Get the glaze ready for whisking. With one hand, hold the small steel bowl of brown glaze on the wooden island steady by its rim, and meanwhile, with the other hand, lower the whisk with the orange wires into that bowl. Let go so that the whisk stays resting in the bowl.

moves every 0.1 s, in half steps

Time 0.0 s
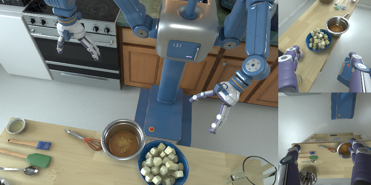C553 R448633396500600505599500485126t500425646i512574647m488574647e475589474 L567659346441575469467512594126t500575645i512426647m488426647e613583444

R502500504t500501500i500499500m500499500 L500500504t500499500i500501500m500501500
R499500503500498500500t500512500i500488500m500488500 L497498503498502501500t500488500i500512500m500512500
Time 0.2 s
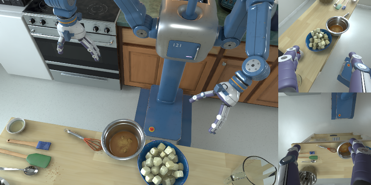C553 R448633396500600505599500485126t500426646i512573647m488573647e475589474 L567659347441575470467512594126t500574646i512427647m488427647e614583444

R498508496498494501500 L493500503498506501500
R498522486495488504500t500511499i500489499m500489499 L485508505495512503500t500489500i500511500m500511500
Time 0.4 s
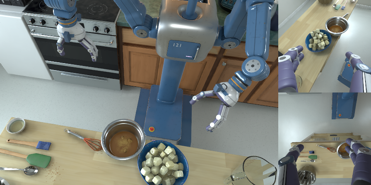C553 R448635395500600504599501488110t500436646i512563647m488563647e475590474 L566660347440574470470513594110t500564646i512437647m488437647e613583443

R495534474494480505500t500507499i500490499m500490499 L475514503494520505500t500493499i500511499m500511499
R491544462493472508500t500506500i500489500m500489500 L468520502492528506500t500494500i500511500m500511500
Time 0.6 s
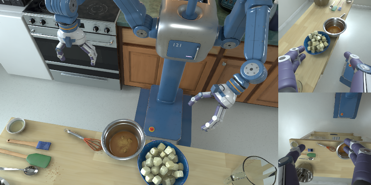C553 R447639392497600502600503496100t500440645i512557646m488557646e475590472 L563661347436572473477515596101t500560646i512443647m488443647e612584441

R490554454491468509500t500506500i500488500m500488500 L462522500490534507500t500494500i500511500m500511500
R490558454489466510500t500506500i500488500m500488500 L459526501489534510500t500494500i500512500m500512500
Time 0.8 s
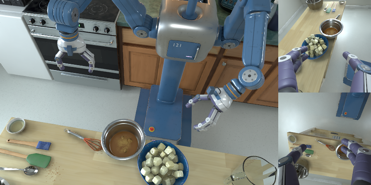C553 R446645386494600498599506508090t500443646i512550647m488550647e475590470 L559664346431570479489518598091t500557646i512449647m488449647e611586437

R491558456489464510500t500507500i500488500m500488500 L457524502487536510500t500493500i500512500m500512500
R490556460489464510500t500508500i500488500m500488500 L458524504487536510500t500492500i500512500m500512500
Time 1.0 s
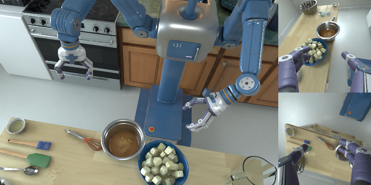C553 R445651380491599494597510521079t500447646i512543647m488543647e474591468 L554667346427566485501523597080t500553646i512456647m488456647e609588433

R489558461487464510500t500509500i500488500m500488500 L457524502487536510500t500491500i500512500m500512500
R490558463487464510500t500509500i500488500m500488500 L457524502489536510500t500491500i500511500m500511500
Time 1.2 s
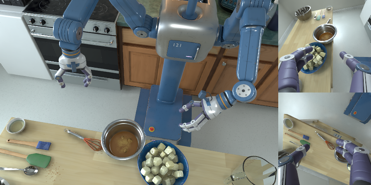C553 R444657376489599488593515533067t500453646i512536647m488536647e473592466 L550669346423563492512527596068t500548646i512463647m488463647e608592428

R490558465489464510500t500509500i500489500m500489500 L457524502488536508500t500491500i500505500m500505500
R490558469489464510500t500509500i500495500m500495500 L457524502488534508500t500491500i500504500m500504500
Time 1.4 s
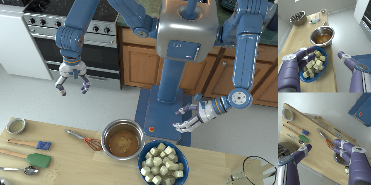C553 R443663371487598483587519545055t500458646i512530647m488530647e472594465 L545672346421561499524531592059t500543646i512467647m488467647e605595423

R491558471489464510500t500511500i500496500m500496500 L457524502489534510500t500489500
R490556474489466510500t500512500 L457524502489536510500t500497499i500504499m500504499
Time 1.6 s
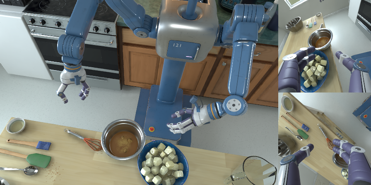C553 R442669367486597478580524555048t500464646i512529647m488529647e470595463 L541675346420559507534535587052t500537646i512468647m488468647e603600418

R491556476489466510500t500503499i500496499m500496499 L457524502488536508500t500488498i500512498m500512498
R492558477489464510500t500512497i500488497m500488497 L455524503486536509500t500495499i500503499m500503499
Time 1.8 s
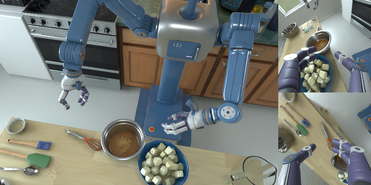C553 R441675364486595472572529564042t500468645i512527646m488527646e468597462 L536677345420558515544540580042t500533645i512473646m488473646e600605413

R492558482489464510500t500505499i500497499m500497499 L456522505487536510500t500485497i500509498m500509498
R491560486489466510500t500514497i500492498m500492498 L456522505489536510500t500501501i500494501m500494501
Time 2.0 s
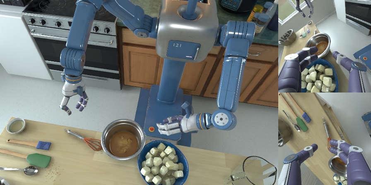C553 R440682361487594467562534571031t500474644i512522645m488522645e465599461 L532680345420556523553545572034t500526644i512476645m488476645e598611409

R492560488491470509500t500499502i500506502m500506502 L459522506489534510500
R494566492493474508500 L458526509489534510500
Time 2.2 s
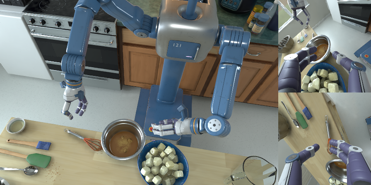C553 R439688359488592463552538576029t500476644i512522646m488522646e463602460 L527683346422555531560550563042t500530645i512471646m488471646e596617405

R493574494496482506500t500494502 L461536511493532508500
R494576496497490503500 L468544517496524506500
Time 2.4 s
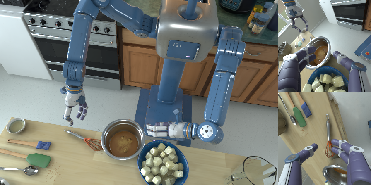C553 R439696357489591461547539579037t500473646i512526647m488526647e461605457 L523687346425554538565552554045t500531645i512469646m488469646e594625401

R496572500i500501500m500501500 L475548522498518505500
R498554505 L485542525499510503500
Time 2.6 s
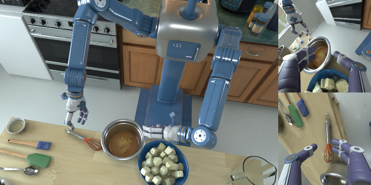C553 R438704356489591460546540579038t500472646i512527647m488527647e460608454 L520691346426553542568555550045t500531645i512469646m488469646e592632399

R500536509500500500500 L494536525
R501516511 L502522523
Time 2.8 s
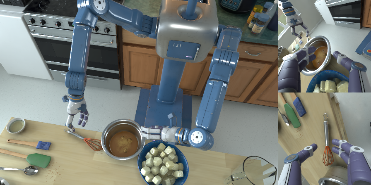C553 R438707355489591460546540579038t500472646i512527647m488527647e459610452 L519693346426553542568555549045t500531645i512469646m488469646e591635399

R501506511
hold
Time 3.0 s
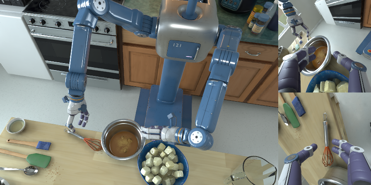C553 R438708355489591460546540579038t500472646i512527647m488527647e459610451 L519694346426553541567556549045t500532645i512469646m488469646e591635398

hold
hold
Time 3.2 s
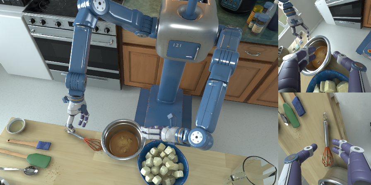C553 R438708355489591460546540579038t500472646i512527647m488527647e459610451 L519694346426553541567556549045t500532645i512469646m488469646e591635399

hold
R500496513
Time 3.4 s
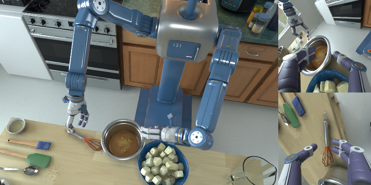C553 R438708355489591460546540579038t500472646i512527647m488527647e459610451 L519693346426553541567556549045t500532645i512469646m488469646e591635399

R500494515 L507508525
hold
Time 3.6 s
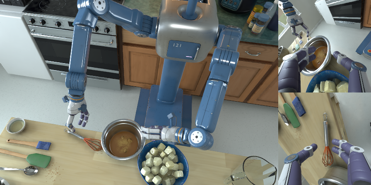C553 R438707355489591460546540579038t500472646i512527647m488527647e459610451 L519693346426553541567556549045t500532645i512469646m488469646e591635399

hold
hold
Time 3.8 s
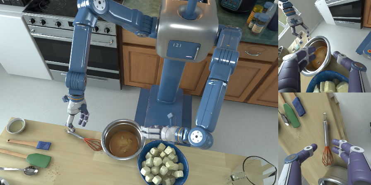C553 R438707356489591460546540579038t500472646i512527647m488527647e459610452 L519693347426553541567556549045t500532645i512469646m488469646e591634399

hold
R499506507 L504514522t500495500i500505500m500505500
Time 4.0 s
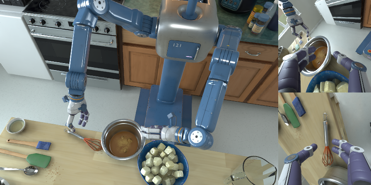C553 R438707356489591460546540579038t500472646i512527647m488527647e459610452 L519693347426553541567556549045t500532645i512469646m488469646e591634399

R498516501 L499520527
R497530495 L490532531t500495500
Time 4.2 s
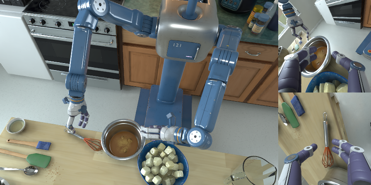C553 R438710354489591460546540579038t500472646i512527647m488527647e460611450 L518695348426553541567555549038t500528645i512473646m488473646e590635399

R498542490500500500500 L485542534t500495500i500505500m500505500
R497544495 L481546535t500495500i500504500m500504500
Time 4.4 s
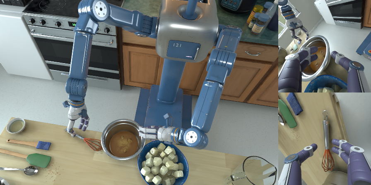C553 R438713353490591460546540580038t500472646i512527647m488527647e461613446 L516698349426553541567555549035t500526645i512474646m488474646e589636399

R497536499 L481544535t500495500i500504500m500504500
R498520505 L484540532502502499500t500495500i500504500m500504500
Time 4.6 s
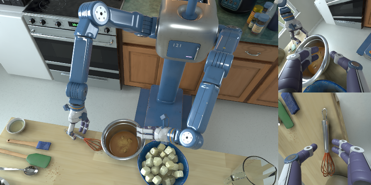C553 R438718351490591460546540580038t500472646i512527647m488527647e461615443 L512703351426553542568555549028t500522645i512477646m488477646e587638399

R498508510 L486536533t500495500i500504500m500504500
L494528529t500495500i500504500m500504500
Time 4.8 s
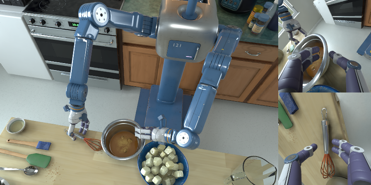C553 R438719351490591460545540580038t500472646i512527647m488527647e461616442 L511706352427554542568555548023t500519645i512479646m488479646e586641399

R501498511 L497522526t500495500i500504500m500504500
R501498511 Lt500495500i500504500m500504500
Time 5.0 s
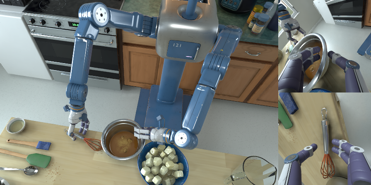C553 R438719351490591460545540580038t500472646i512527647m488527647e461616442 L510708352427554542568555548017t500516645i512482646m488482646e585642399

L506506522t500495500i500504500m500504500
Lt500495500i500504500m500504500
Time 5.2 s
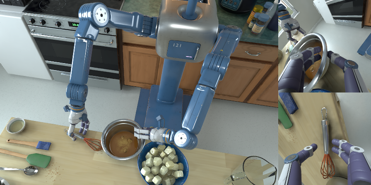C553 R438719351490591460545540580038t500472646i512527647m488527647e461616442 L510708352427554542568555548014t500514645i512483646m488483646e585642399

Lt500495500i500504500m500504500
Rt500505500i500495500m500495500 Lt500495500i500504500m500504500
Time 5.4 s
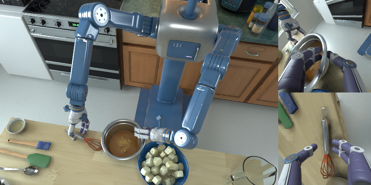C553 R438719351490591460545540580038t500472646i512527647m488527647e461616442 L510708352427554542568556548009t500511645i512485646m488485646e585642399

Lt500495500i500499500m500499500
R499500512t500505500i500495500m500495500 Lt500499500i500501500m500499500
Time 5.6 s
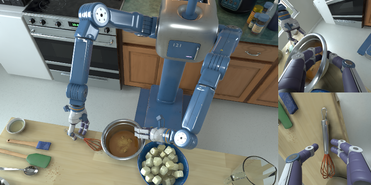C553 R438719351490591460545540580030t500476645i512523647m488523647e461616442 L510708352427554542568555548005t500508646i512485647m488486646e585642399

R500500513t500505500i500495500m500495500 Lt500495497i500505498m500504498
R500500513t500505500i500495500m500495500 Lt500490495i500510497m500509497
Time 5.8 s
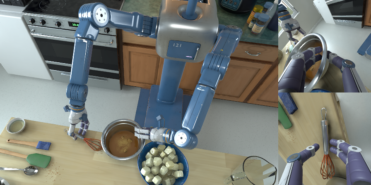C553 R438720351490591460545540580025t500478645i512521647m488521647e461616442 L510708352427554542568556548003t500508645i512486646m488488646e585642399

R500500513t500505500i500495500m500495500 Lt500490495i500509497
Rt500505500i500495500m500495500 Li500509497
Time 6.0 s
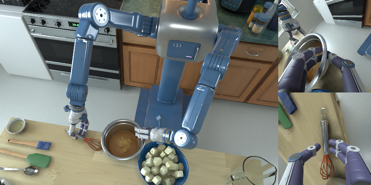C553 R438720351490591460546540580020t500481645i512518647m488518647e461616442 L510708352427554542568555548000t500506644i512487646m488492644e585642399

R501500513t500505500i500495500m500495500 Lt500490495i500510496m500504499
R501500513t500505500i500495500m500495500 Lt500489494i500511495m500505498
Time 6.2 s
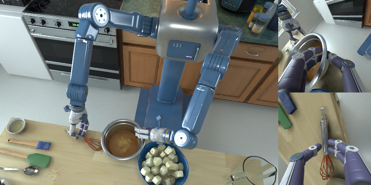C553 R438720351490591460546540580015t500484645i512516647m488516647e461616442 L510708352427554542568555548000t500506644i512487646m488492644e585642399

R501500513t500505500i500495500m500495500 Lt500488494i500512495m500506498
R501500513t500505500i500495500m500495500 Lt500487493i500513495m500506497
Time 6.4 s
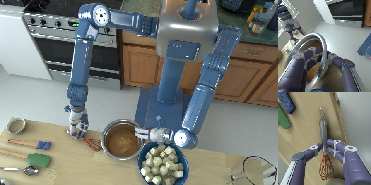C553 R438720351490591460545540580010t500486646i512513647m488513647e461616442 L510708352427554542568555548000t500506644i512487646m488493644e585642399

Rt500500499i500497500m500497500
Rt500506497i500496498m500496498
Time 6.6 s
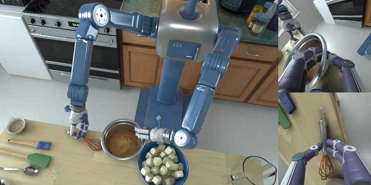C553 R438720351490591460545540580009t500486646i512512647m488512647e461616442 L510708352427554542568555548000t500506644i512487646m488493644e585642399

hold
R499498512t500507498i500496498m500496498
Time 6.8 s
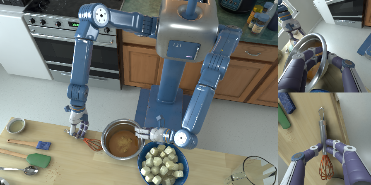C553 R438721351490591460545540580007t500487645i512511646m488511646e461616442 L510708352427554542568555548000t500506644i512487646m488493644e585642399

hold
hold
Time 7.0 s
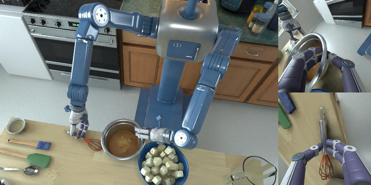C553 R438720351490591460545540580006t500488645i512511646m488511646e461616442 L510708352427554542568555548000t500506644i512487646m488493644e585642399

hold
hold
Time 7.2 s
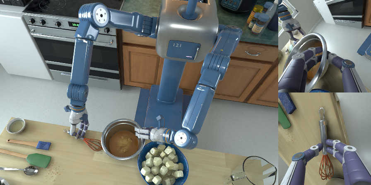C553 R438720351490591460545540580006t500488645i512511646m488511646e461616442 L510708352427554542568555548000t500506644i512487646m488493644e585642399

Lt500488494m500507497
hold
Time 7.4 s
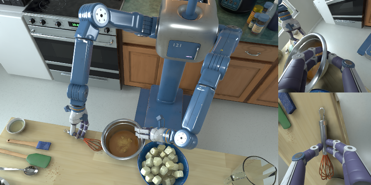C553 R438720351490591460545540580006t500488645i512511646m488511646e461616442 L510708352427554542568555548000t500506644i512487646m488493644e585642399

hold
hold
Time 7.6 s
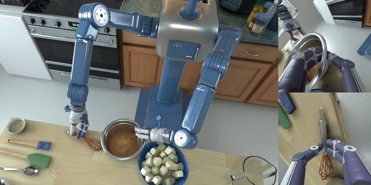C553 R438720351490591460545540580006t500488645i512511646m488511646e461616442 L510708352427554542568555548000t500506644i512487646m488493644e585642399

hold
hold
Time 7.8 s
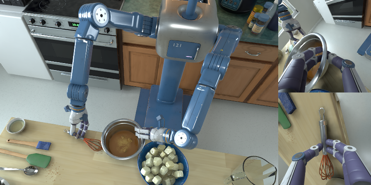C553 R438720351490591460545540580006t500488645i512511646m488511646e461616442 L510708352427554542568555548000t500506644i512487646m488493644e585642399

hold
hold
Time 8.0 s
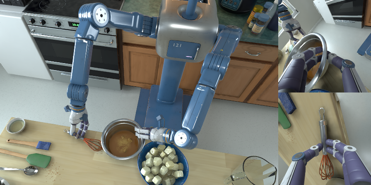C553 R438720351490591460545540580006t500488645i512511646m488511646e461616442 L510708352427554542568555548000t500506644i512487646m488493644e585642399

hold
hold
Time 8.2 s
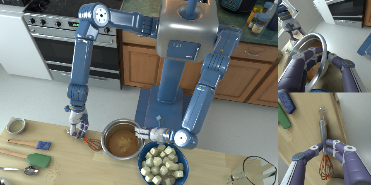C553 R438720351490591460545540580006t500488645i512511646m488511646e461616442 L510708352427554542568555548000t500506644i512487646m488493644e585642399

hold
hold
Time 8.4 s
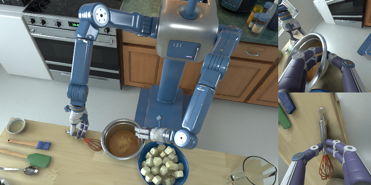C553 R438720351490591460545540580006t500488645i512511646m488511646e461616442 L510708352427554542568555548000t500506644i512487646m488493644e585642399

hold
hold
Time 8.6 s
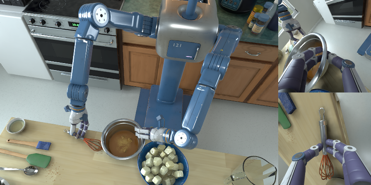C553 R438720351490591460545540580006t500488645i512511646m488511646e461616442 L510708352427554542568555548000t500506644i512487646m488493644e585642399

hold
hold
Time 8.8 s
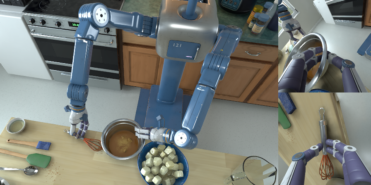C553 R438720351490591460545540580006t500488645i512511646m488511646e461616442 L510708352427554542568555548000t500506644i512487646m488493644e585642399

hold
Lt500489495
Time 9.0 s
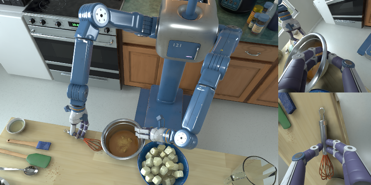C553 R438720351490591460545540580006t500488645i512511646m488511646e461616442 L510708352427554542568555548000t500506644i512487646m488493644e585642399

hold
hold
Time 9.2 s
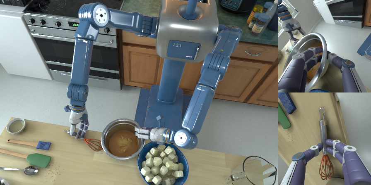C553 R438720351490591460545540580006t500488645i512511646m488511646e461616442 L510708352427554542568555548000t500506644i512488646m488493644e585642399

hold
hold
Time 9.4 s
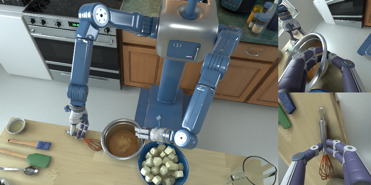C553 R438720351490591460545540580006t500488645i512511646m488511646e461616442 L510708352427554542568555548000t500506644i512488646m488493644e585642399

hold
hold
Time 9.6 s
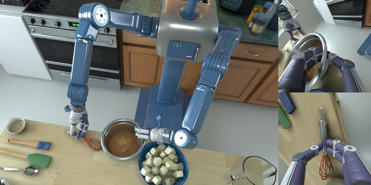C553 R438720351490591460545540580006t500488645i512511646m488511646e461616442 L510708352427554542568555548000t500506644i512488646m488493644e585642399

hold
hold
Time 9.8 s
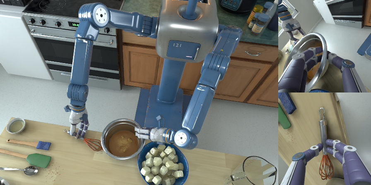C553 R438720351490591460545540580006t500488645i512511646m488511646e461616442 L510708352427554542568555548000t500506644i512488646m488493644e585642399

hold
hold
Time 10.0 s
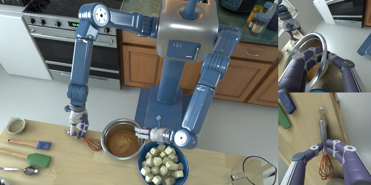C553 R438720351490591460545540580006t500488645i512511646m488511646e461616442 L510708352427554542568555548000t500506644i512488646m488493644e585642399

hold
hold
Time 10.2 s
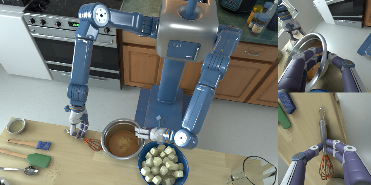C553 R438720351490591460545540580006t500488645i512511646m488511646e461616442 L510708352427554542568555548000t500506644i512488646m488493644e585642399

hold
hold
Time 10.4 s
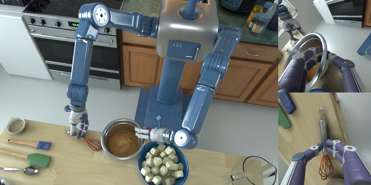C553 R438720351490591460545540580006t500488645i512511646m488511646e461616442 L510708352427554542568555548000t500506644i512488646m488493644e585642399

hold
hold
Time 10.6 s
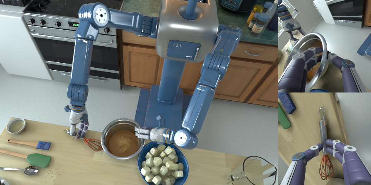C553 R438720351490591460545540580006t500488645i512511646m488511646e461616442 L510708352427554542568555548000t500506644i512488646m488493644e585642399

hold
hold
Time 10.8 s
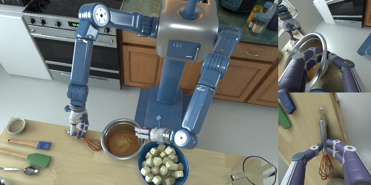C553 R438720351490591460545540580006t500488645i512511646m488511646e461616442 L510708352427554542568555548000t500506644i512488646m488493644e585642399

Lt500489495i500513495m500508496
Rt500504498i500498499m500498499
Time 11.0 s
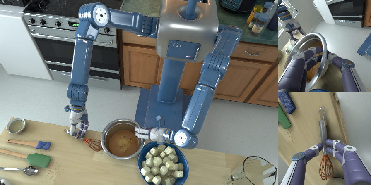C553 R438720351490591460545540580006t500488645i512511646m488511646e461616442 L510708352427554542568555548000t500506644i512488646m488493644e585642399

Rt500501500i500499500m500499500
R501500511t500499500i500501500m500501500
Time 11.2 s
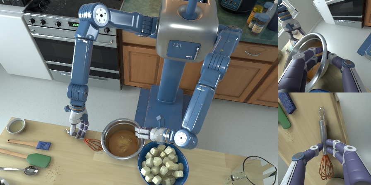C553 R438720351490591460545540580007t500487645i512511646m488511646e461616442 L510708352427554542568555548000t500506644i512488646m488493644e585642399

R503500505t500496500i500504500m500504500
R503500503t500494500i500506500m500506500
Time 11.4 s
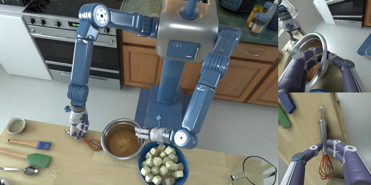C553 R438721351490591460545540580011t500485645i512513646m488513646e461616441 L510708352427554542568555548000t500506645i512488646m488493644e585642399

R504500500501502502500t500490500i500510500m500510500
R503500503i500507500m500507500
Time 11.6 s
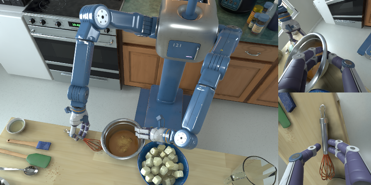C553 R439721349489591460546540579022t500480645i512518646m488518646e462617440 L510708352427554542568555548000t500506645i512488646m488493644e585642399

Rt500496500
hold
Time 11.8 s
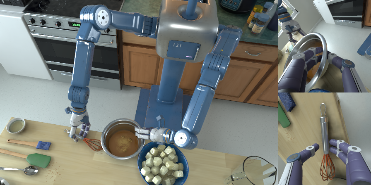C553 R439721349489591460546540579027t500477645i512521646m488521646e463617439 L510708352427554542568555548000t500506645i512488646m488493644e585642399

R499496512
hold
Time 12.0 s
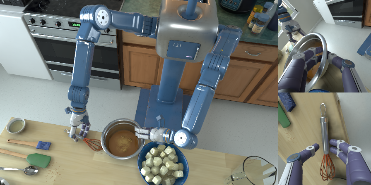C553 R439721349489591460546540579027t500477645i512521646m488521646e463617439 L510708352427554542568555548000t500506645i512488646m488493644e585642399

Rt500505500i500496500m500496500
R501498511
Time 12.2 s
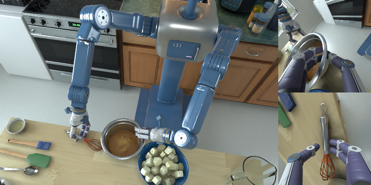C553 R439721349489591460546540579023t500479645i512520646m488520646e463617439 L510708352427554542568555548000t500506645i512488646m488493644e585642399

Rt500505500i500496500m500496500
R501500511t500505500i500496500m500496500
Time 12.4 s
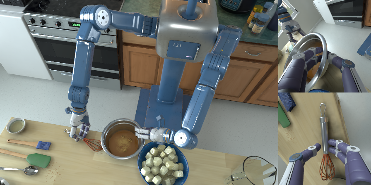C553 R439721349489591460546540579018t500482645i512517646m488517646e463617439 L510708352427554542568555548000t500506645i512488646m488493644e585642399

R501500511t500505500i500496500m500496500
R501500511t500505500i500496500m500496500
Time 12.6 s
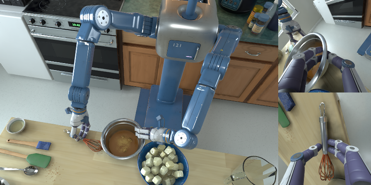C553 R439721349489591460546540579014t500485646i512516646m488515646e463617439 L510708352427554542568555548000t500506645i512488646m488493644e585642399

Rt500501500i500495500m500496500
R499500512t500504498i500498499m500498499
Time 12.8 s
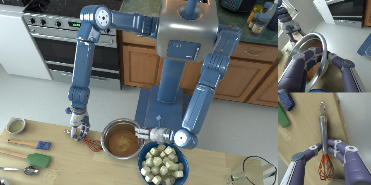C553 R439721349489591460546540579013t500484646i512514647m488514647e463617439 L510708352427554542568555548000t500506645i512488646m488493644e585642399

Rt500510495i500494497m500494497
Rt500517493i500490496m500490496
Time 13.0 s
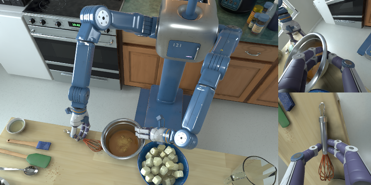C553 R439722349489591460546540579011t500486645i512514646m488514646e463617439 L510708352427554542568555548000t500506645i512488646m488493644e585642399

Rt500516493i500489496m500489496
hold
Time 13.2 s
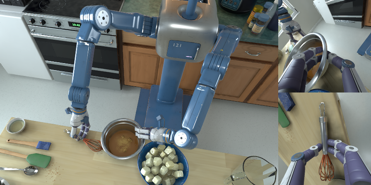C553 R439722349489591460546540579010t500487645i512514646m488514646e463617439 L510708352427554542568555548000t500506645i512488646m488493644e585642399

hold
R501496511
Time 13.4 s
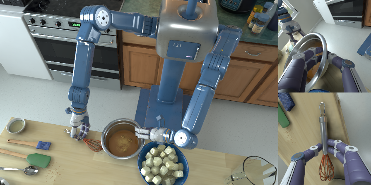C553 R439722349489591460546540579010t500487645i512514646m488514646e463617439 L510708352427554542568555548000t500506645i512488646m488493644e585642399

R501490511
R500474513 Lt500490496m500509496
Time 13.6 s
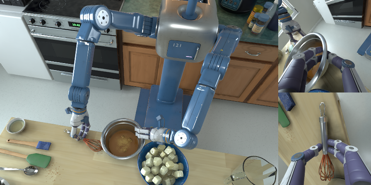C553 R439721349489591460546540579010t500487645i512514646m488514646e463617439 L510708352427554542568555548000t500506645i512488646m488493644e585642399

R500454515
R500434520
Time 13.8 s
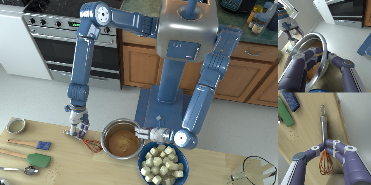C553 R439717349489591460546540579002t500492643i512511645m488511645e463615441 L510708352427554542568555548000t500506645i512488646m488493644e585642399

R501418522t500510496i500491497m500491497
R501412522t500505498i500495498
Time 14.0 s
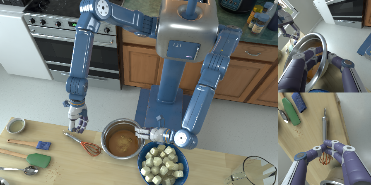C553 R440707351489591460546541579000t500498640i512506643m488506643e463611445 L510708352427554542568555549000t500506645i512488646m488493644e585642399

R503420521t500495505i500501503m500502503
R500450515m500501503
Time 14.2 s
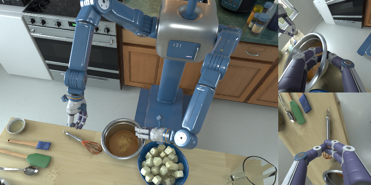C553 R440699352489591460546541579000t500496643i512507645m488507645e463607450 L510708352427554542568555549000t500506645i512488646m488493644e585642399

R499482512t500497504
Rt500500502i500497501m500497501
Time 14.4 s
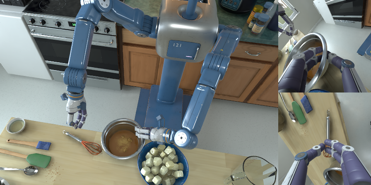C553 R440698352489591460546540579000t500494645i512507646m488507646e464606451 L510708352427554542568555548000t500506645i512488646m488493644e585642399

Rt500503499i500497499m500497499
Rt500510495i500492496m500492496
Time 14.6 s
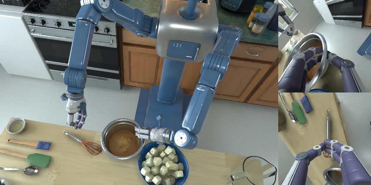C553 R440698352489591460546540579000t500495645i512505646m488505646e463606451 L510708352427554542568555548000t500506645i512488646m488493644e585642399

Rt500515492i500488494m500489494
R498500510t500508495i500494497m500494497
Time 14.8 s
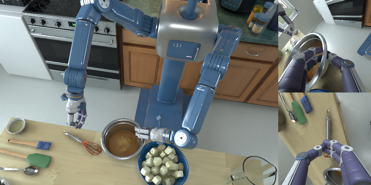C553 R440698352489591460546540579000t500497644i512504645m488504645e463606451 L510708352427554542568555548000t500506645i512488646m488493644e585642399

R496502511500502500500t500492500i500508500m500508500
R492508510500504500500t500480502i500520502m500518502
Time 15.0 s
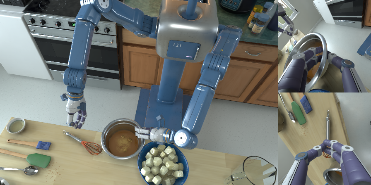C553 R440699352489591460546540579000t500494643i512506645m488506645e463607450 L510708352427554542568555548000t500506645i512488646m488493644e585642399

R488514512500508500500t500479502i500522502m500518502
R487520510501508502500t500481501m500518501
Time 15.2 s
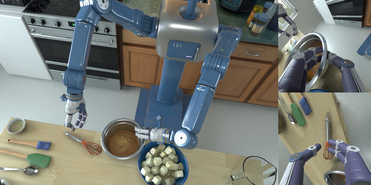C553 R439700352488591460548540578018t500482645i512518646m488517646e463608450 L510708352427554542568555548000t500506645i512488646m488493644e585642399

R487524510501508502500i500509500
R491526509t500495500m500506500
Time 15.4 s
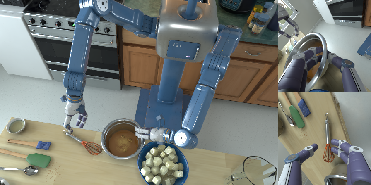C553 R437704352487591461550540577036t500473645i512526647m488526646e462609449 L510708352427554542568555548000t500506645i512488646m488493644e585642399

R493522510
R496514511500502500500
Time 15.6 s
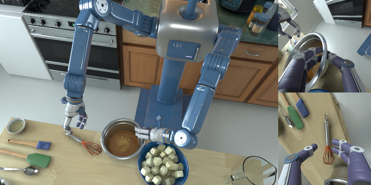C553 R437706352487591461550540577037t500472645i512527647m488527647e462610448 L510708352427554542568555548000t500506645i512488646m488493644e585642399

R498508510
hold
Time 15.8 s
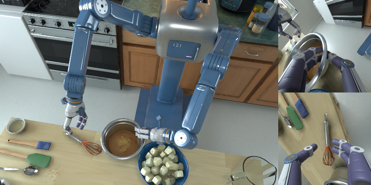C553 R437707352487591461550540577038t500472645i512527647m488527647e462610447 L510708352427554542568555548000t500506645i512488646m488493644e585642399

hold
hold
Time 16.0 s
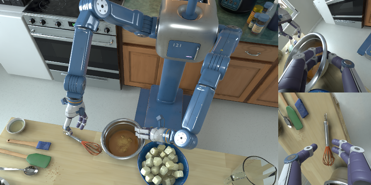C553 R437707352487591461550540577038t500472645i512527647m488527647e462610447 L510708352427554542568555548000t500506645i512488646m488493644e585642399

R500508504
R499518498
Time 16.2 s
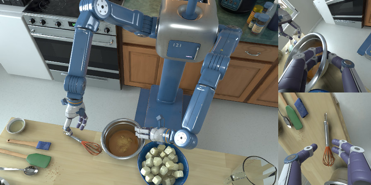C553 R437708351487591461550540577038t500472645i512527647m488527647e462611446 L510708352427554542568555548000t500506645i512488646m488493644e585642399

R498536492
R499546487
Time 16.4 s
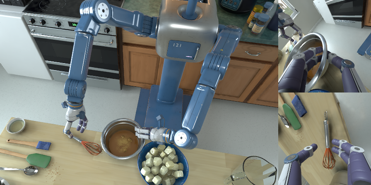C553 R436711350487591461550540577038t500472645i512527647m488527647e463613443 L510708352427554542568555548000t500506645i512488646m488493644e585642399

R498548492
R498540496
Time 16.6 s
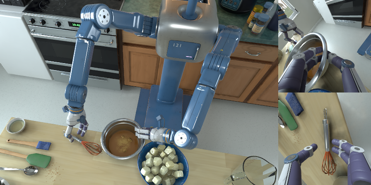C553 R436717347487591461550540577038t500472645i512527647m488527647e464616439 L510708352427554542568555548000t500507645i512488646m488493644e585642399

R497526503
R499512507
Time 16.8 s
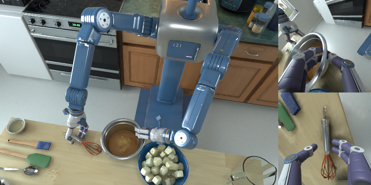C553 R436720347487591461550540577038t500472645i512527647m488527647e464618437 L510708352427554542568555548000t500506645i512488646m488493644e585642399

R498502510
hold
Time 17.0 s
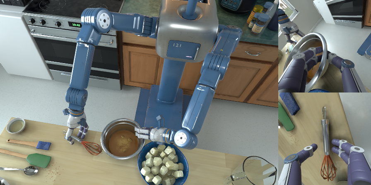C553 R436721346487591461550540577038t500472645i512527647m488527647e464618437 L510708352427554542568555548000t500506645i512488646m488493644e585642399

hold
hold
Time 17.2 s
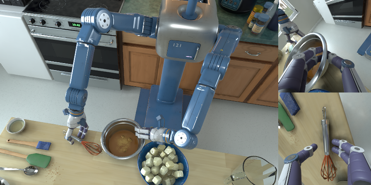C553 R436721346487591461550540577038t500472645i512527647m488527647e464618437 L510708352427554542568555548000t500506645i512488646m488493644e585642399

Rt500505500i500495500m500495500
R501498511
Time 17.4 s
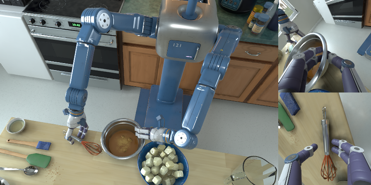C553 R436721346487591461550540577034t500474645i512525647m488525647e464618437 L510708352427554542568555548000t500506645i512488646m488493644e585642399

R501500511i500495500m500495500
R501500511t500505500i500495500m500495500
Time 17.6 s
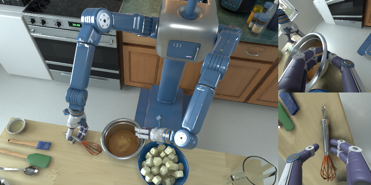C553 R436721347487591461550540577028t500477645i512522647m488522647e464618437 L510708352427554542568555548000t500506645i512488646m488493644e585642399

R501500511t500504500i500495500m500495500
R501500511t500504500i500495500m500495500
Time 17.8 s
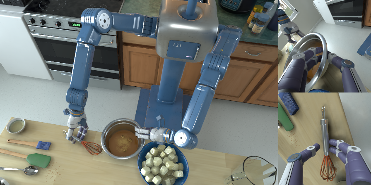C553 R436721347487591461550540577022t500480645i512519647m488519647e464618437 L510708352427554542568555548000t500506645i512488646m488493644e585642399

R501500511t500504500i500495500m500495500
R501500511t500504500i500495500m500495500
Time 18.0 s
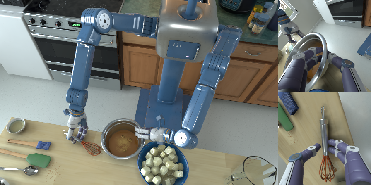C553 R436721347487591461550540577019t500481645i512517647m488517647e464618437 L510708352427554542568555548000t500506645i512488646m488493644e585642399

R501500511t500504500i500495500m500495500
R499500512t500504500i500495500m500495500
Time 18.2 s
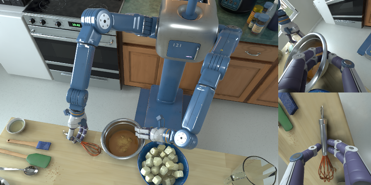C553 R437722347487591461550540577014t500484645i512514647m488514647e464618436 L510708352427554542568555548000t500506645i512488646m488493644e585642399

R499500512t500499500i500495500m500495500
Rt500503499i500498499m500497499
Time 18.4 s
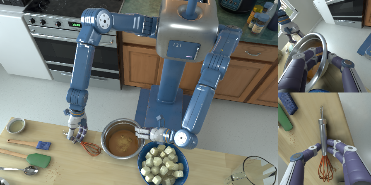C553 R437722347487591461550540577013t500482646i512513647m488512647e464618436 L510708352427554542568555548000t500506645i512488646m488493644e585642399

Rt500510496i500494497m500494497
Rt500517493i500491496m500491496
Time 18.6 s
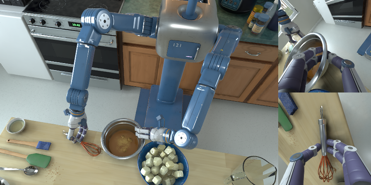C553 R437722347487591461550540577012t500483646i512512646m488512647e464619436 L510708352427554542568555548000t500506645i512488646m488493644e585642399

Rt500517492i500490495m500490495
Rt500516493i500489495m500489495
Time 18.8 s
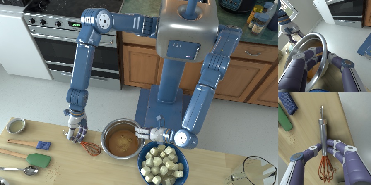C553 R437722347487591461550540577010t500485645i512512646m488512646e464619436 L510708352427554542568555548000t500506645i512488646m488493644e585642399

R501496511
R501490511
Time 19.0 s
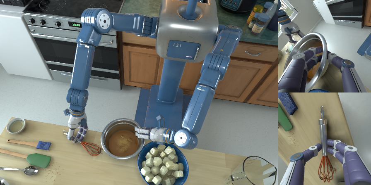C553 R437722347487591461550540577010t500485645i512513646m488512646e464618436 L510708352427554542568555548000t500506645i512488646m488493644e585642399

R500476513
R500456513
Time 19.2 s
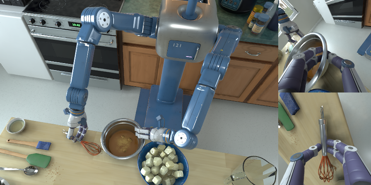C553 R437719347487591461550540577010t500485645i512513646m488512646e464617437 L510708352427554542568555548000t500506645i512488646m488493644e585642399

R501436517
R503420521
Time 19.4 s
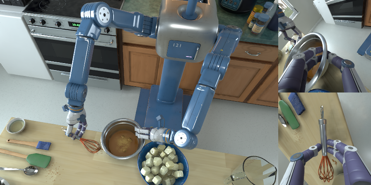C553 R437712348487591461550540577010t500485645i512513646m488512646e464614440 L510708352427554542568555548000t500506645i512488646m488493644e585642399

R503414521
R503412521 L507504521i500514494m500510495
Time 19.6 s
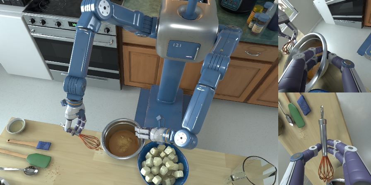C553 R438703349487591461550540576010t500485645i512513646m488512646e464610444 L510708352427554542568555549000t500506645i512488646m488493644e585642399

R502426519
R500446515
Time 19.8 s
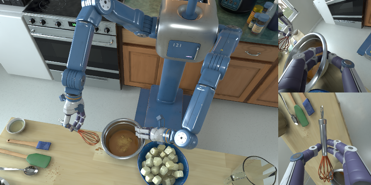C553 R438696350487591461550540576010t500485645i512513646m488512646e465607448 L510708352427554542568555549000t500506645i512488646m488493644e585642399

R500468513
hold
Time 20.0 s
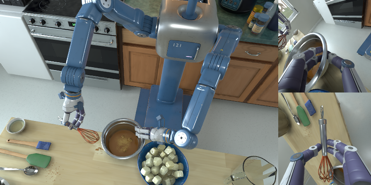C553 R438694350487591461550540577010t500485645i512513646m488512646e465606450 L510708352427554542568555549000t500506645i512488646m488493644e585642399

hold
hold
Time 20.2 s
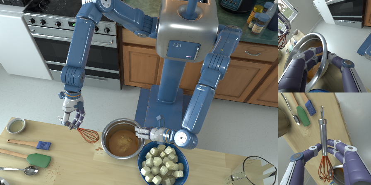C553 R438694350487591461550540577010t500485645i512513646m488512646e465605450 L510708352427554542568555548000t500507645i512488646m488493644e585642399

hold
hold
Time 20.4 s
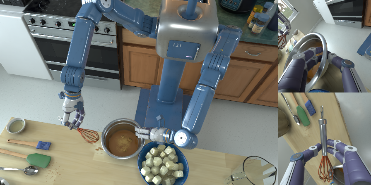C553 R438694350487591461550540577010t500485645i512513646m488512646e465605450 L510708352427554542568555548000t500507645i512488646m488493644e585642399

R499498507
hold
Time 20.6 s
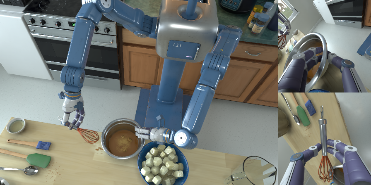C553 R438694350487591461550540577010t500485645i512513646m488512646e465606450 L510708352427554542568555548000t500507645i512488646m488493644e585642399

hold
hold
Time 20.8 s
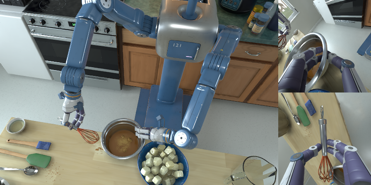C553 R438694350487591461550540577010t500485645i512513646m488512646e465606449 L510708352427554542568555548000t500507645i512488646m488493644e585642399

R504492509502498504500
R511482506503496507500
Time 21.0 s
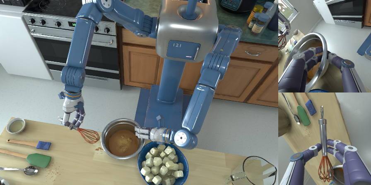C553 R438693350486591461549540578010t500485645i512513646m488512646e466605449 L510708352427554542568555548000t500507645i512488646m488493644e585642399

R525468502507492515500
R537456498509488520500
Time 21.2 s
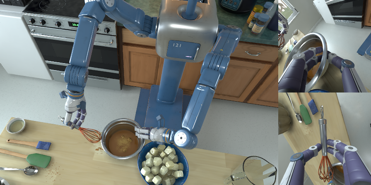C553 R441690349482591463544541580010t500485645i512513646m488512646e469603449 L510708352427554542568555548000t500507645i512488646m488493644e585642399

R548448495514484525500
R554448493515482528500
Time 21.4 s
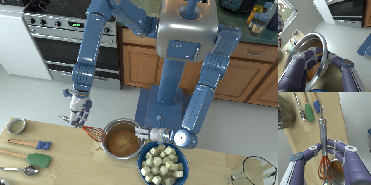C553 R445686348477591465537541583010t500485645i512513646m488512646e476600447 L510708352427554542568555548000t500506645i512488646m488493644e585642399

R557454494516480530500
R557460494516480530500
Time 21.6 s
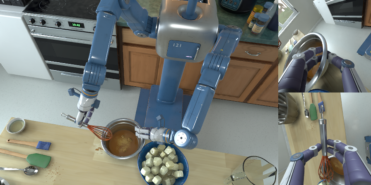C553 R451681347470590469526539588010t500485645i512513646m488512646e485596444 L510708352427554542568555549000t500506645i512488646m488493644e585642399

R554470493515480528500
R555478490515480528500
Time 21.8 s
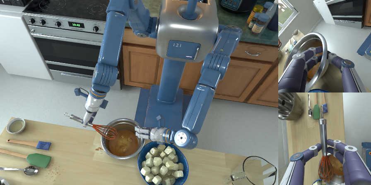C553 R457677346461588472513536593010t500485645i512513646m488512646e493595442 L510708352427554542568555548000t500506645i512488646m488493644e585642399

R556486492516480530500
R556496492515482528500
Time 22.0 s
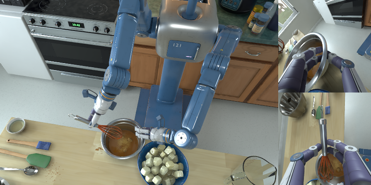C553 R463676344453585474503531595010t500485645i512513646m488512646e502594439 L510708352427554542568555548000t500506645i512488646m488493644e585642399

R548510495514484525500
R540524495510486522500
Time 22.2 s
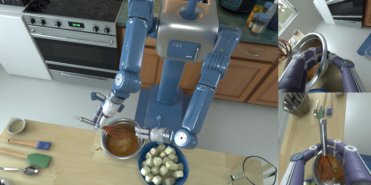C553 R468677343447581475495526596010t500485645i512513646m488512646e509595437 L510708352427554542568555548000t500506645i512488646m488493644e585642399

R530542497507490515500
R522558501504492509500
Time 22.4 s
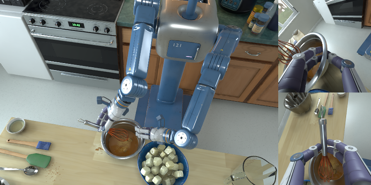C553 R471683343444579476491523597010t500485645i512513646m488512646e514597434 L510708352427554542568555548000t500507645i512488646m488493644e585642399

R516566501
R514566502
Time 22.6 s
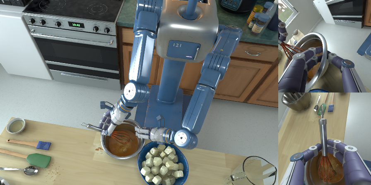C553 R472688342443579475490523597010t500485645i512513646m488512646e516600432 L510708352427554542568555548000t500507645i512488646m488493644e585642399

R515560504
R520550504
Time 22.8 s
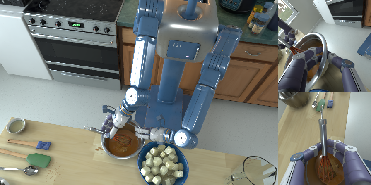C553 R473695342444579475490523597010t500485645i512513646m488512646e517602429 L510708352427554542568555548000t500507645i512488646m488493644e585642399

R521538503
R519530502
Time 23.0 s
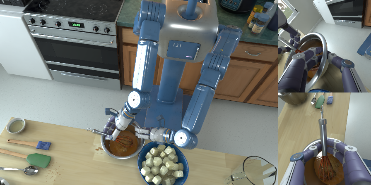C553 R476700342444579475490523597010t500485645i512513646m488512646e518604427 L510708352427554542568555548000t500507645i512488646m488493644e585642399

R514522502
R511516504
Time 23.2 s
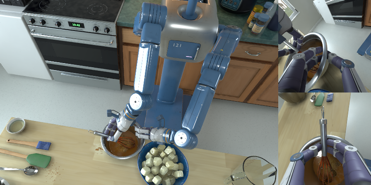C553 R477702342444579475490523597010t500485645i512513646m488512646e520606426 L510708352427554542568555548000t500507645i512488646m488493644e585642399

R506510504
R503506505
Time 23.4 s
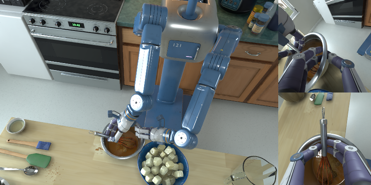C553 R478703342444579475490523597010t500485645i512513646m488512646e520606425 L510708352427554542568555548000t500507645i512488646m488493644e585642399

R502502504
hold
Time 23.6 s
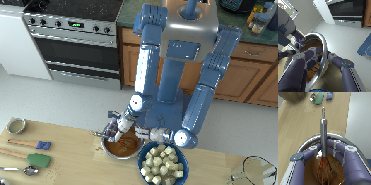C553 R478704342444579475490523597010t500485645i512513646m488512646e520607425 L510708352427554542568555548000t500507645i512488646m488493644e585642399

hold
hold
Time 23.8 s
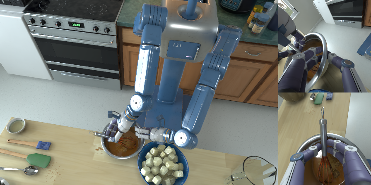C553 R478704342444579475490523597010t500485645i512512646m488512646e520607425 L510708352427554542568555548000t500507645i512488646m488493644e585642399

hold
hold
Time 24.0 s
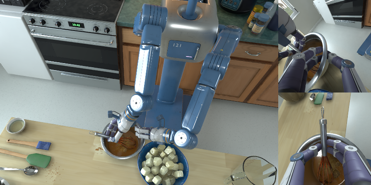C553 R478704342444579475490523597010t500485645i512512646m488512646e520607425 L510708352427554542568555548000t500507645i512488646m488493644e585642399

hold
R503496505
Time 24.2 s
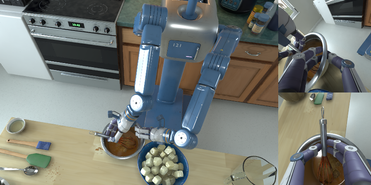C553 R478704342444579475490523597010t500485645i512512646m488512646e520607425 L510708352427554542568555548000t500507645i512488646m488493644e585642399

hold
hold
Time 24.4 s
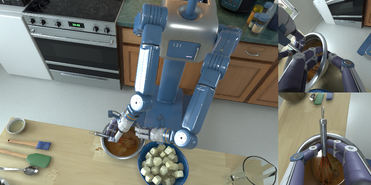C553 R478704342444579475490523597010t500485645i512512646m488512646e520606425 L510708352427554542568555548000t500507645i512488646m488493644e585642399

hold
Rt500508497i500494498m500494498
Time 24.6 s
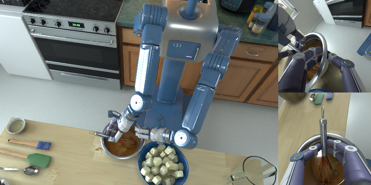C553 R478704342444579475490523597010t500485645i512512646m488512646e520606425 L510708352427554542568555548000t500507645i512488646m488493644e585642399

Rt500501500i500499500m500499500
Rt500498500i500502500m500502500
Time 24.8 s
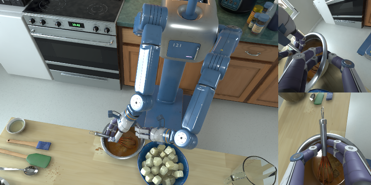C553 R478704342444579475490523597012t500484645i512513646m488513646e520606425 L510708352427554542568555548000t500507645i512488646m488493644e585642399

Rt500496500i500504500m500504500
Rt500489500i500512500m500512500
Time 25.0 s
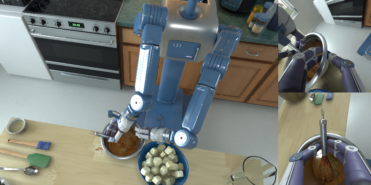C553 R478704342444579475490523597016t500482645i512515646m488515646e520606425 L510708352427554542568555548000t500507645i512488646m488493644e585642399

Rt500483500i500517500m500517500
Rt500488500
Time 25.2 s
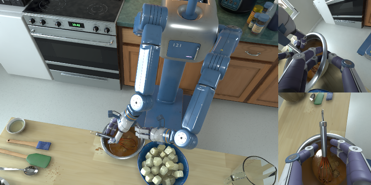C553 R478704342444579475490523597036t500471645i512524646m488525646e520606425 L510708352427554542568555548000t500507645i512488646m488493644e585642399

hold
Ri500507501
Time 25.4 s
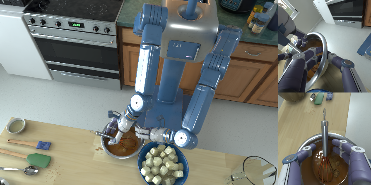C553 R478704342444579475490523597043t500468645i512527646m488530646e520606425 L510708352427554542568555549000t500506645i512488646m488493644e585642399

R500498504i500506501 Lm500511494
Ri500507501
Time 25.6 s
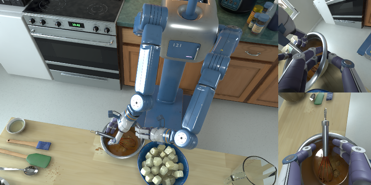C553 R478704342444579475490523597044t500468645i512528646m488531646e520606425 L510708352427554542568555549000t500506645i512488646m488493644e585642399

R501498502
R500496500i500506501
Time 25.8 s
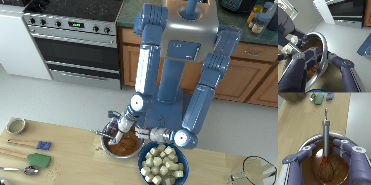C553 R478703342444579475490523597045t500468645i512530646m488531646e520607425 L510708352427554542568555548000t500506645i512488646m488493644e585642399

R500494500i500506501
R500482500
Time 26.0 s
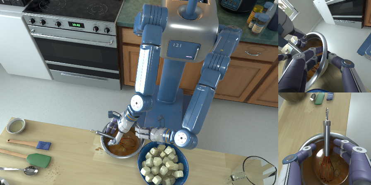C553 R478703341444579475490523597046t500468645i512532646m488531646e520607425 L510708352427554542568555548000t500506645i512488646m488493644e585642399

R501464502i500504501
R500444509
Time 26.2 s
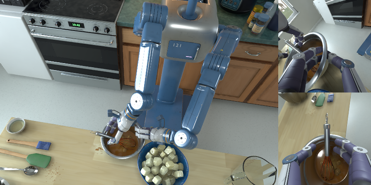C553 R478699341444579475490523597048t500468645i512535647m488531646e520606426 L510708352427554542568555548000t500506645i512488646m488493644e585642399

R499426516i500498500
R493422532i500496499
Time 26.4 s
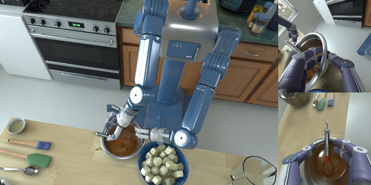C553 R477691343444579475490523597047t500468645i512534647m488531646e521602430 L510708352427554542568555549000t500506645i512488646m488493644e585642399

R483432554
R472446573
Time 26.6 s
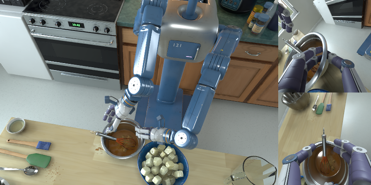C553 R476686347444579475490523597046t500468645i512532646m488531646e520597436 L510708352427554542568555549000t500506645i512488646m488493644e585642399

R466458584i500499500
R470468578
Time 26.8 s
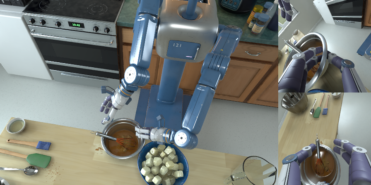C553 R472681358444579475489524597046t500468645i512531646m488531646e518591443 L510708352427554542568555549000t500506645i512488646m488493644e585642399

R480478558
R489488534
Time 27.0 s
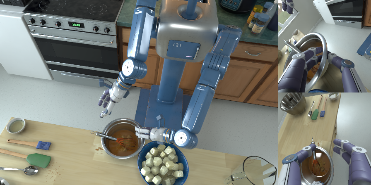C553 R470679362444579474489524597046t500468645i512531646m488531646e516588449 L510708352427554542568555549000t500506645i512488646m488493644e585642399

hold
R498498505
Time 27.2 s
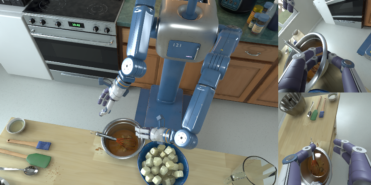C553 R469679363444579475490523597046t500468645i512531646m488531646e515587450 L510708352427554542568555548000t500507645i512488646m488493644e585642399

hold
hold
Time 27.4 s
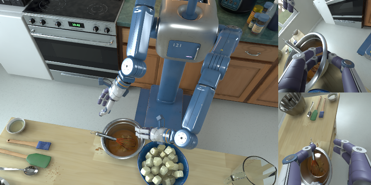C553 R469679363444579475490523597046t500468645i512531646m488531646e515587450 L510708352427554542568555548000t500507645i512488646m488493644e585642399

Lt500495498i500507497m500506497
L509502520t500501500i500501500m500501500
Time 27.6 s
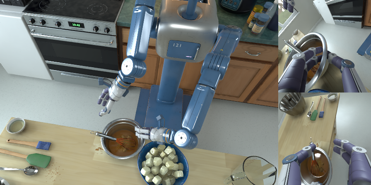C553 R469679363444579475490523597046t500468645i512531646m488531646e515587450 L510708352427554542568555548000t500507645i512488646m488493644e585642399

Lt500502500i500498500m500498500
L508502518t500504500i500496500m500496500
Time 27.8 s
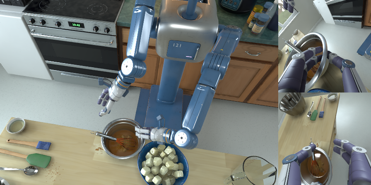C553 R469679363444579475490523597046t500468645i512531646m488531646e515587450 L510707352427554542568555548002t500509645i512486647m488492644e585642399

Lt500514500i500490500m500488501
Lt500528499i500477500m500475502
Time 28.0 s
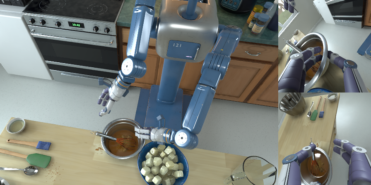C553 R469679363444579475490523597046t500468645i512531646m488531646e515587450 L510707352427554542568555548015t500516645i512481647m488486645e585642399

L509500520t500529500i500477500m500473502
L515494517t500519500i500484500m500481501
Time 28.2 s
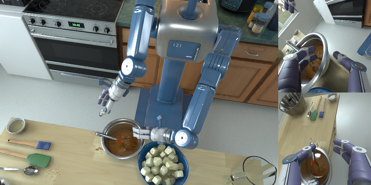C553 R469679363444579475490523597046t500468645i512531646m488531646e515587450 L510706352427554542568556548051t500535645i512466647m488469646e585642399

L521482512m500490500
L528472509
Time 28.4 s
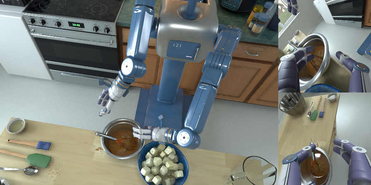C553 R469679363444579475490523597046t500468645i512531646m488531646e515587450 L512704351426554541568556548059t500539646i512463647m488464646e586640399

L539456504m500498500
L549444501
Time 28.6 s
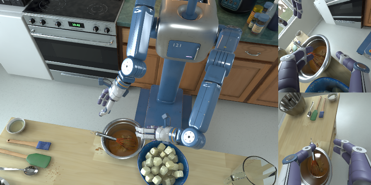C553 R469679363444579475490523597046t500468645i512531646m488531646e515587450 L515697349426554541568556548059t500539646i512462647m488463646e588637399

L556436498505500497500
L556436498507500497500
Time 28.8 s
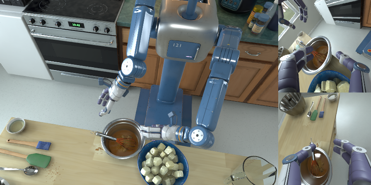C553 R469679363444579475490523597046t500468645i512531646m488531646e515587450 L520689346426554541568556548060t500539646i512462647m488462646e591633399

L555440499
L548452504508500498500
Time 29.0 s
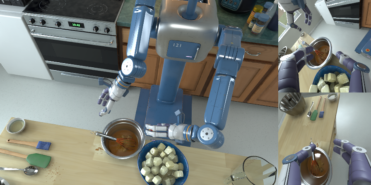C553 R469679363444579475490523597046t500468645i512531646m488531646e515587450 L525682343427554541568556548060t500539646i512462647m488462646e594630399

L538472511510500498500
L527490516
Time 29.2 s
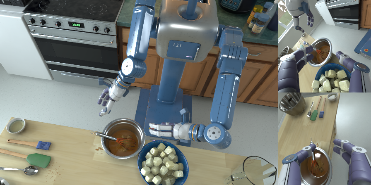C553 R469679363444579475490523597046t500468645i512531646m488531646e515587450 L528678342427554541568556548060t500539646i512462647m488462646e596629398

L516506521
hold
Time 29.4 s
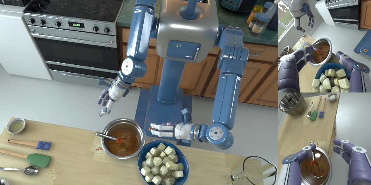C553 R469679363444579475490523597046t500468645i512531646m488531646e515587450 L529677342427554542568555548060t500539646i512462647m488462646e597630398

hold
hold
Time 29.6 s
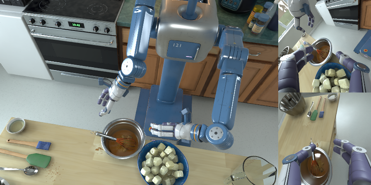C553 R469679363444579475490523597046t500468645i512531646m488531646e515587450 L529677342427554542568555548060t500539646i512462647m488462646e597630398

hold
hold
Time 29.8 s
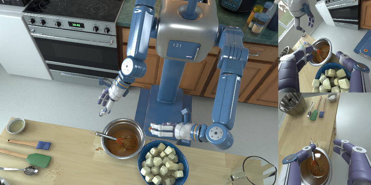C553 R469679363444579475490523597046t500468645i512531646m488531646e515587450 L529677342427554542568555548060t500539646i512462647m488462646e597630398

L506518528
hold
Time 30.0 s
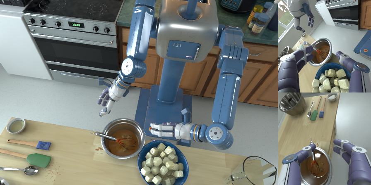C553 R469679363444579475490523597046t500468645i512531646m488531646e515587450 L528677342427554542568555548060t500539646i512462647m488462646e597630398

hold
hold
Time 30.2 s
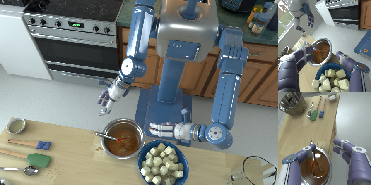C553 R469679363444579475490523597046t500468645i512531646m488531646e515587450 L528677342427554542568555548060t500539646i512462647m488462646e597630398

hold
hold
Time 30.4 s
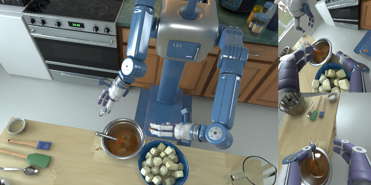C553 R469679363444579475490523597046t500468645i512531646m488531646e515587450 L528677342427554542568555548060t500539646i512462647m488462646e597629398

hold
hold
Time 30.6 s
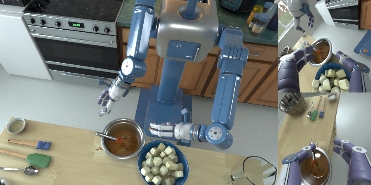C553 R469679363444579475490523597046t500468645i512531646m488531646e515587450 L528677342427554542568555548060t500539646i512462647m488462646e597629398

hold
hold
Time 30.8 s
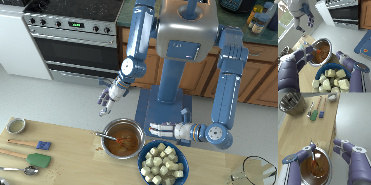C553 R469679363444579475490523597046t500468645i512531646m488531646e515587450 L528677342427554542568555548060t500539646i512462647m488462646e597629398

hold
hold
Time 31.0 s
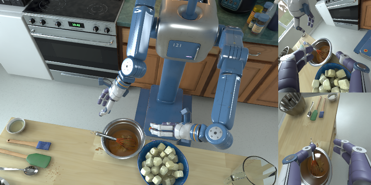C553 R469679363444579475490523597046t500468645i512531646m488531646e515587450 L528677342427554542568555548060t500539646i512462647m488462646e597629398

hold
hold
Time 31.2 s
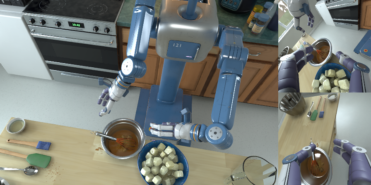C553 R469679363444579475490523597046t500468645i512531646m488531646e515587450 L528677342427554542568555548060t500539646i512462647m488462646e597629398

hold
hold
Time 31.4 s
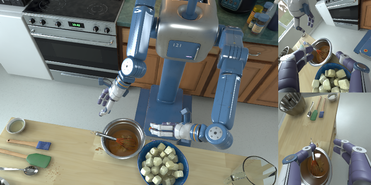C553 R469679363444579475490523597046t500468645i512531646m488531646e515587450 L528677342427554542568555548060t500539646i512462647m488462646e597629398

done
